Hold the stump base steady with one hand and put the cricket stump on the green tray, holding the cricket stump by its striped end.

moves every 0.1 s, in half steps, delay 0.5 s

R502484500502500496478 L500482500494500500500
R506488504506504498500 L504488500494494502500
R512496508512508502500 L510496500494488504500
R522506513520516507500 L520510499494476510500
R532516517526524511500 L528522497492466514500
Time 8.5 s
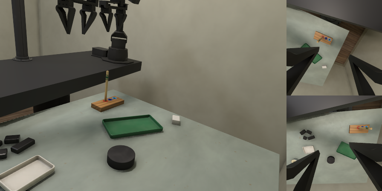C521 R451518410498600499546502589066 L471517472500600502547498588066

R539520521532528513500 L532536493492458516500
R541524527534530515500 L532548491494456516500
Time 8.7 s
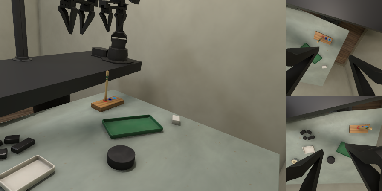C521 R451518410498600499546502589044 L471517472500600502547498588066

R539528531536530515500 L528556489494456516500
R537534531536530517500 L526560489494458518500
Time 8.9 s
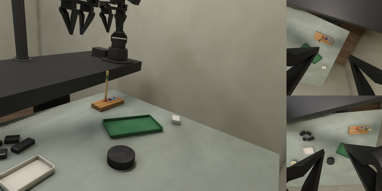C521 R452520412494600505549499587044 L472519471497600502541500591066

R535538531537528519500 L526566489494456518500
R535542531537528519500 L526568489494456518500
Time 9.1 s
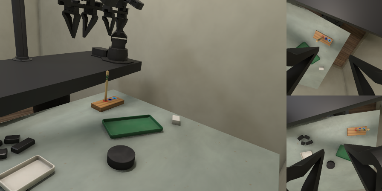C521 R454523413491599511554496584044 L474523471493600501533501594066

R535542531537530519500 L524568489494456518500
R535542531537530519500 L522570489494456518500
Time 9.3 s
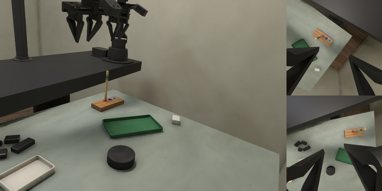C521 R457527416485596523563491577044 L477528470488599498518504598066

R533544531535530521500 L520568489494456516500
R531546529535530521500 L522566487494456516500
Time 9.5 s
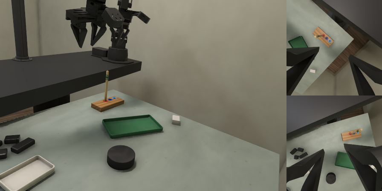C521 R459531418481593533569488572044 L478534469483599496507505600066

R529544529537530521500 L520566487494456516500
R529544527537530519500 L520570487492454518500
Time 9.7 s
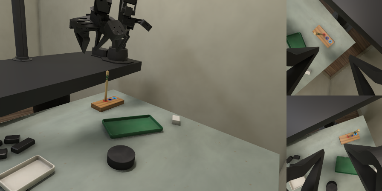C521 R461535421479588543575486565044 L480540469479598493495506600066

R527542527537530519500 L518570486492454518500
R523540527537530519500 L516566486494454518500
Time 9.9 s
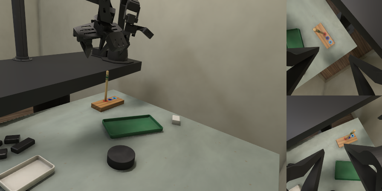C521 R464540423478582552580485558044 L481546468476596489483506598066

R521536527537530519500 L512562484494454516500
R519534530537530519500 L508560482494456516500
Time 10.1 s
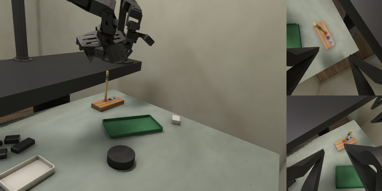C521 R465543425477578559584485552044 L482551467474596487474506596066

R521532529535530519500 L503556480494456516500
R521528529535530519500 L506552482494456518500
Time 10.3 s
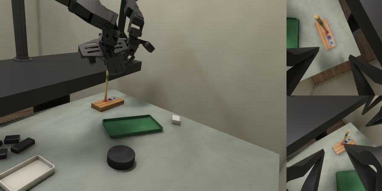C521 R467547427478570568589486544044 L484557467471594482463506593066

R519524534537528521500 L506546482494454518500
R513520538537528521500 L506542482492454518500
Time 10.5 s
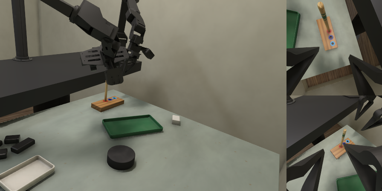C521 R469552430480560577593488534044 L484564465469592477449504586066

R511518536535526519500 L504540484494458516500
R507512532530524515500 L500538486494464512500
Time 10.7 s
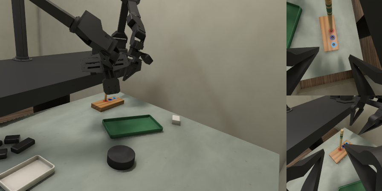C521 R469555432482554582596490527044 L484568464468591473442503581066

R505506528524518511500 L500534488494476508500
R503500524518514508500 L498528488
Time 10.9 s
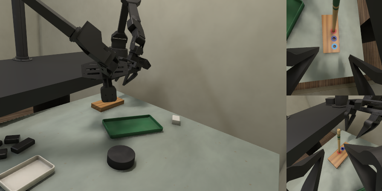C521 R470558435485545588598494520044 L484572463467589469433501574066

R502496518512508506500 L496518488
hold
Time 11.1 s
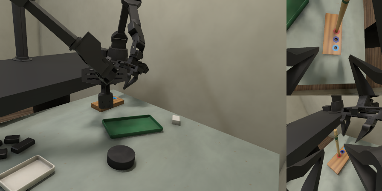C521 R471560437489536593599499512044 L484576462466587464425499566066

hold
hold
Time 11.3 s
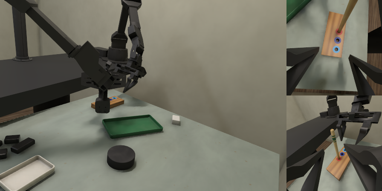C521 R472562439494528596600503505044 L484581461467585460419497559066

R500488508 L498492492
R500488512502500498500 L502494488494500500500
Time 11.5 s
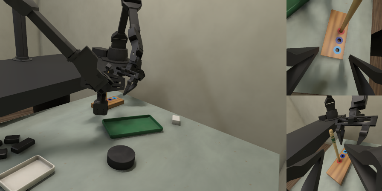C521 R472562440496526596600505503044 L484582461467585459418497558066

R502488518 L508498482492498500500
R503486526502500496500 L508502482
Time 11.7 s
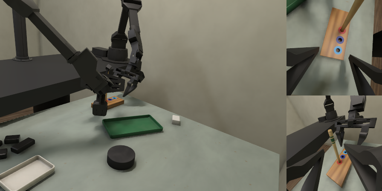C521 R472563440496525597600505503044 L484583461467585459418496557066

R505486532 L508508482
R505488536500500494500 L508510484
R505490536 L508512482
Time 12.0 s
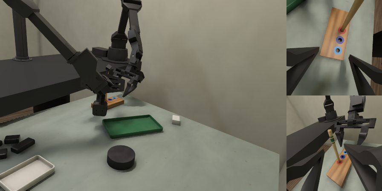C521 R472563440496525597600505502044 L484583461467585459418496557066

R507488536 L508512484
R507486534 L508512484
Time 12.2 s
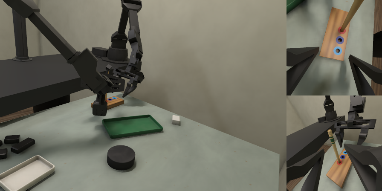C521 R472563441496525597600505502044 L484584460467585458418496557066

R507486534
R507486532 L508496484494498498460
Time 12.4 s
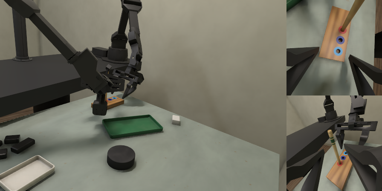C521 R471563444496526597600505502044 L484587460467584458418496557066

R509484530 L508488484494498498460
R511482524 L506486484494498498460
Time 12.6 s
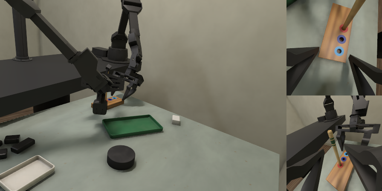C521 R471564445496526596600505502044 L484588460467584458418496557066

R510480518 L506486486494500498490
L506486486496500498490
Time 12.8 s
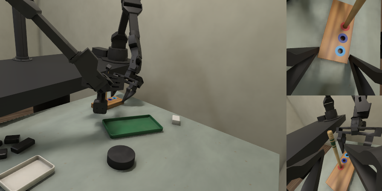C521 R471564447496526596600505502044 L484590460467584458418496557066

L506486488496500498490
hold
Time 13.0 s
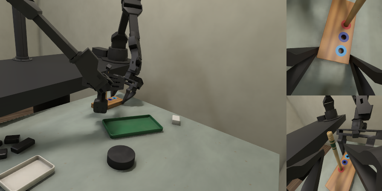C521 R471565449496526596600505502044 L484591460467584458417496556059

hold
hold
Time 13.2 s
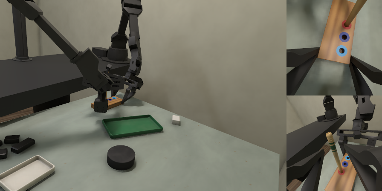C521 R471565451496526596600505503044 L484591460467584457417496556060

R506482502502500498460
R506482496502500500460
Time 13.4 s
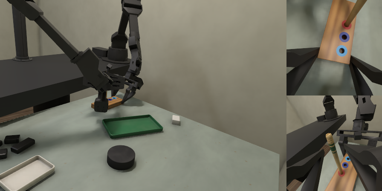C521 R471565451496526596600505503044 L484591459467584457417497556060

R506482496502500500468 L506488488
L506492490
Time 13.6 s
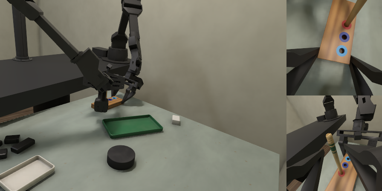C521 R471565451496526596600504503044 L484591459467584457417497556060

L504494492
R508478496 L504496494498500498500
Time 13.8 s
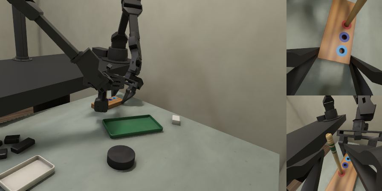C521 R471565451496526596600505502032 L484591459467584457417497556060

R512464500502500494500
R516450504504500490500
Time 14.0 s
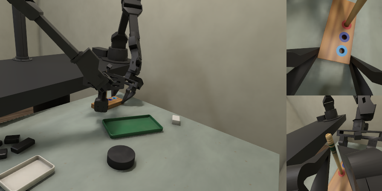C521 R471565451496526596600505503009 L484591459467584457417497556060

R518442506
R518438508
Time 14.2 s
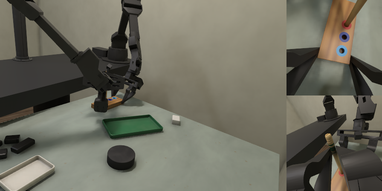C521 R471565451496526596600506503009 L484591459467584457417497556060

R518434510
R514432510
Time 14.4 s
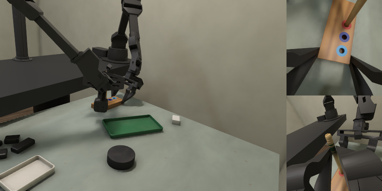C521 R471565451496527596600506503009 L484591459467584457417497556060

R510432508
R506432508504498492500
R502430506 L504494494
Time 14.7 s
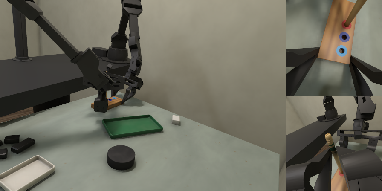C521 R471564451496527596600506503009 L484591459467584457417497556060

R500428504 L506492494
R500430506 L506490492496500498500
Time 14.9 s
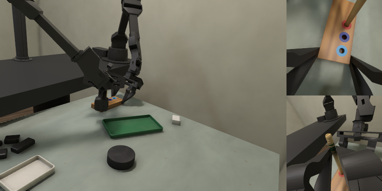C521 R472563451496527596600506503009 L484591459467584457417497556060

R500438506
R500448506 L506488492
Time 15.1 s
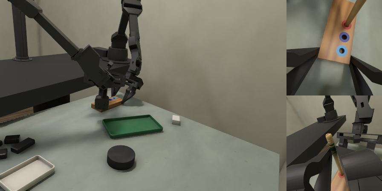C521 R472561451496526596600506503009 L484591459467584457417497556060

hold
hold
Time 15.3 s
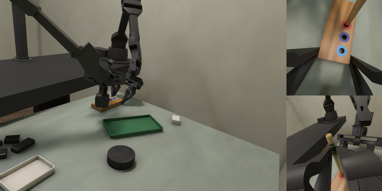C521 R472558451496526596600506503009 L484591459467584457417497556060

hold
R508456500498496486500
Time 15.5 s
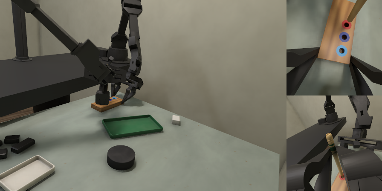C521 R472556451496526596600506503009 L484591459468584457417497556060

R516452492493490480500
R522458485487482472500
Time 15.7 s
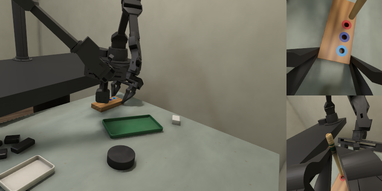C521 R472555451496526596600506503009 L484591459468584457417497556060

R525464477483476466500
R527472469481472464500
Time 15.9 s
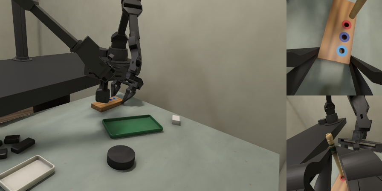C521 R472555451496526596600506503009 L484591459468584457417497556060

R527478465479472463500
R525484463477470463500
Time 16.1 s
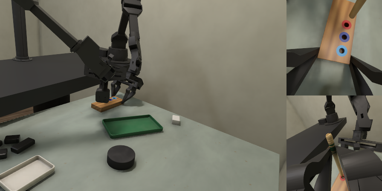C521 R471556451494529596600504505009 L484591459468584457417497556060

R525486461477470463500
R527486457475470463500
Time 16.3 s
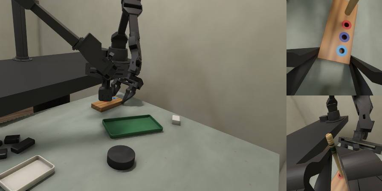C521 R472554450490533594599497511009 L484591459468584457417497556060

R529488455477470463500
R531490453477470463500
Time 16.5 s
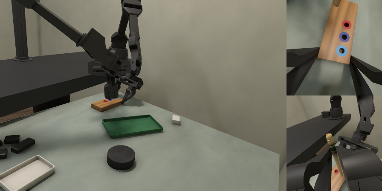C521 R474554447486540591598490520009 L484591459468584457417497556060

R533492451477470463500
R533494451475468463500
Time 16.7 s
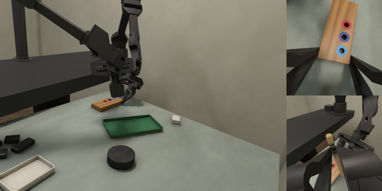C521 R475554444481549585593482531009 L484591459468584457417497556060

R533496449475468463500
R535500449475470463500
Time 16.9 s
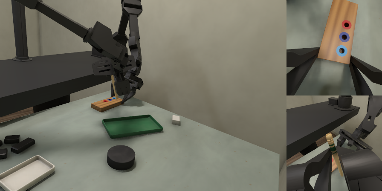C521 R476555442480555581590478538009 L484591459468584457417497556060

R537502449477470463500
R537504451477470463500
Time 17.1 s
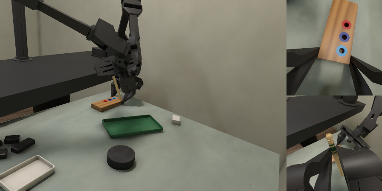C521 R478556437478564574582472549009 L484591459468584457417497556060

R537504453477470463500
R537504455475470463500
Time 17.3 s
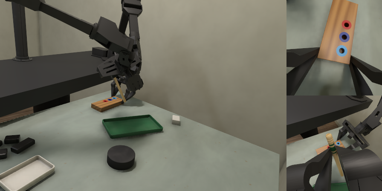C521 R480557434477571567575469559009 L484591459468584457417497556060

R537504457475468463500
R535498459475468461500
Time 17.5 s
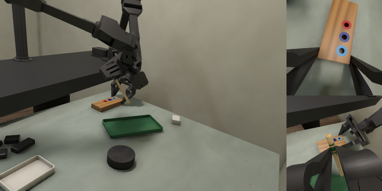C521 R482559430478577560566466567009 L484591459468584457417497556060

R531494461477468461500
R531494465477468461500
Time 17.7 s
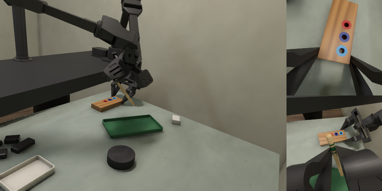C521 R483560427480581555560466572009 L484591459468584457417497556060

R529494469475468461500
R527494473475468461500
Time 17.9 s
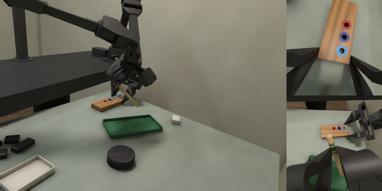C521 R486562423482586548550466580009 L484591459468584457417497556060

R527492475477468459500
R525496477477468459500
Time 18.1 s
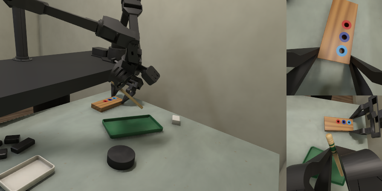C521 R488565419487591540540468586009 L484591459468584457417497556060

R525498477477468459500
R525500479477468459500
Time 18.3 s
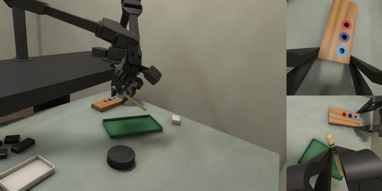C521 R489568416491594533530471591009 L484591459468584457417497556060

R526500485477468459500
R524500491477468461500
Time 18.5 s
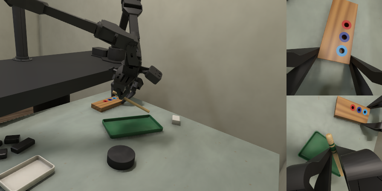C521 R491571413496597526520476595009 L484591459468584457417497556060

R522500495479470465500
R516508498485476472500
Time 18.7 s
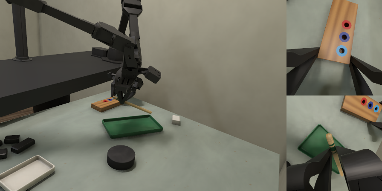C521 R492574411503598519510481598009 L484591459468584457417497556060

R510518500490484482500
R508508500
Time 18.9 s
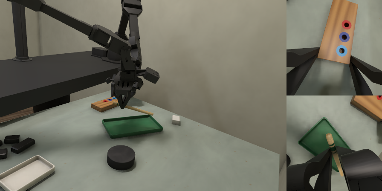C521 R494579408512599512498489599009 L484591459468584457417497556060

R506500504
hold
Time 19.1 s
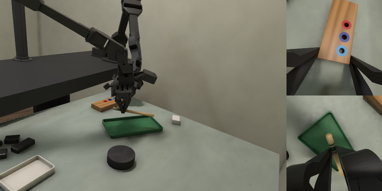C521 R494581408517598508491494599009 L484591459468584457417497556060

hold
R502498508
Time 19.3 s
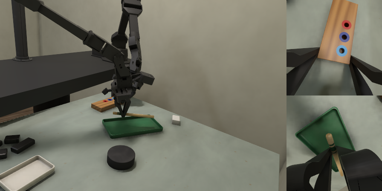C521 R494584407521598505486498599009 L484591459468584457417497556060

R502508510502500496500
R500516510
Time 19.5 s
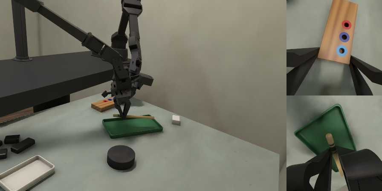C521 R495585407522597504485499599009 L484591459468584457417497556060

R500518512
R500516510
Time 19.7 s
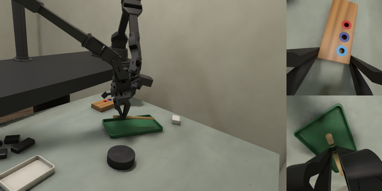C521 R495585407523597504485499599009 L484591459468584457417497556060

R502512510
R502506508
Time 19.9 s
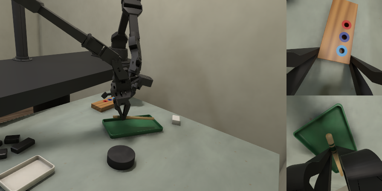C521 R495586407523597504485499599009 L484591459468584457417497556060

R504500506
hold
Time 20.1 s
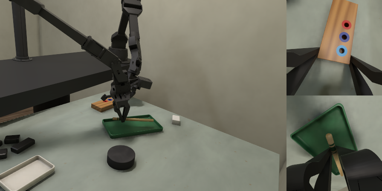C521 R494589407523597505485499599009 L484591459468584457417497556060

R504492506500500498513
hold
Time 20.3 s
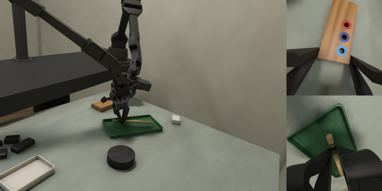C521 R494591407523597505485499599009 L484591459468584457417497556060

hold
hold
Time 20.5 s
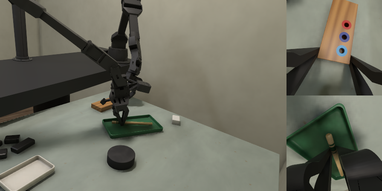C521 R494592407523597505485499599009 L484591459468584457417497556060

hold
hold
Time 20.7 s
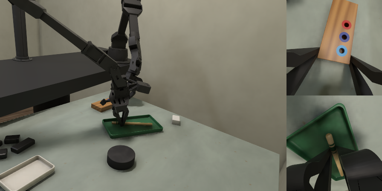C521 R494592407523597504485499599022 L484591459468584457417497556060

R506454510502500496500 L504488492496500500510
R506418510504498494500
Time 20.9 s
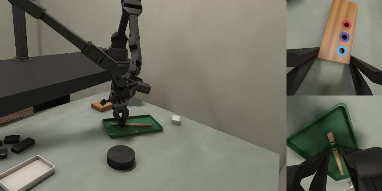C521 R494592407523597504485499599022 L484591459468584457417497556060

R498380508 L504476494
R496346506504498490540 L506464494496500498500
R488340502504498490540 L504450498
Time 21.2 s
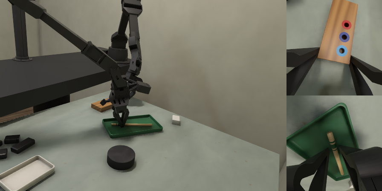C521 R494592407523597504485499599022 L484591459468584457417497556060

R480352499502498492535 L504434500496500498500
R478376499 L504418500
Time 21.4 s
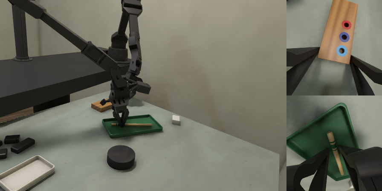C521 R493592407521598504485499599022 L484591459467584457417497556066

R480398499 L506408506
R486426500 L515398524
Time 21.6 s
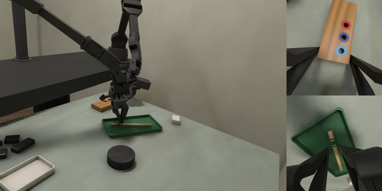C521 R492580407522597505485498599046 L484591460467584458417496556066

R494444504 L523396545
L532406563
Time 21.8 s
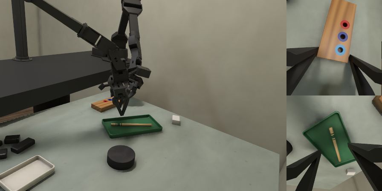C521 R490572406523597505485498599066 L484587460467584458417496556066

L534422571
L528442563494500498500
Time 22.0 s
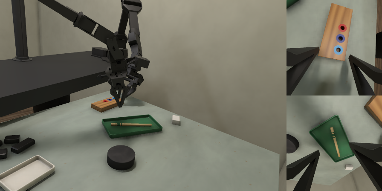C521 R488567406522597505485498599066 L484582461467584458418496557066

L521456549
L513466530
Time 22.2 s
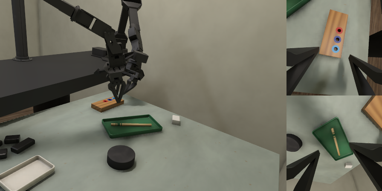C521 R487565405522597505485498599066 L484577464467584458418496557066

hold
hold
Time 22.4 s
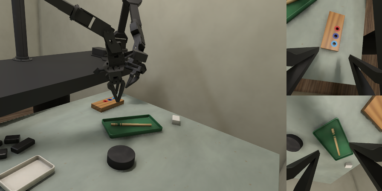C521 R487565405522597505485498599066 L487572470467584458418496556066

hold
hold
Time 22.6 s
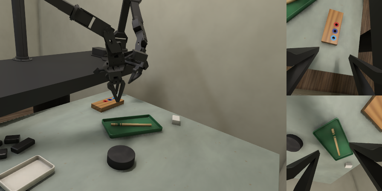C521 R487565405522597505485498599066 L488570475467584458418496557066

hold
hold
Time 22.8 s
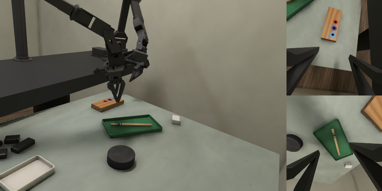C521 R487565405522597505485498599066 L489569477466584458418496557066

hold
hold
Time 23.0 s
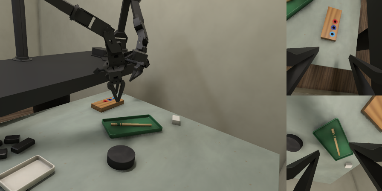C521 R487565405522597505485498599066 L489569477466584458418496557066

hold
hold
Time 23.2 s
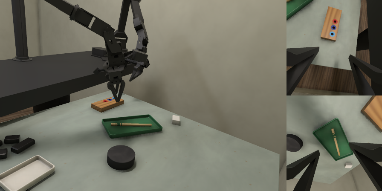C521 R487565405522597505485498599066 L489569477466584458418496557066

hold
hold
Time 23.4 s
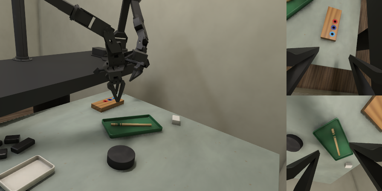C521 R487565405522597505485498599066 L489569477466584458418496557066

hold
hold
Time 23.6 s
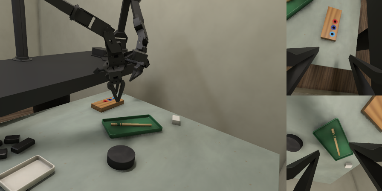C521 R487565405522597505485498599066 L489569477466584458418496557066

hold
hold
hold
hold
hold
hold
hold
hold
hold
hold
hold
hold
hold
hold
hold
hold
L506480494
hold
hold
hold
hold
hold
hold
hold
hold
hold
hold
hold
hold
hold
hold
hold
hold
hold
hold
hold
hold
hold
hold
hold
hold
hold
hold
hold
hold
hold
hold
hold
hold
hold
hold
hold
hold
hold
hold
hold
hold
hold
hold
hold
hold
hold
hold
hold
hold
hold
hold
hold
hold
hold
hold
hold
hold
hold
hold
hold
hold
R508464506
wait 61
done
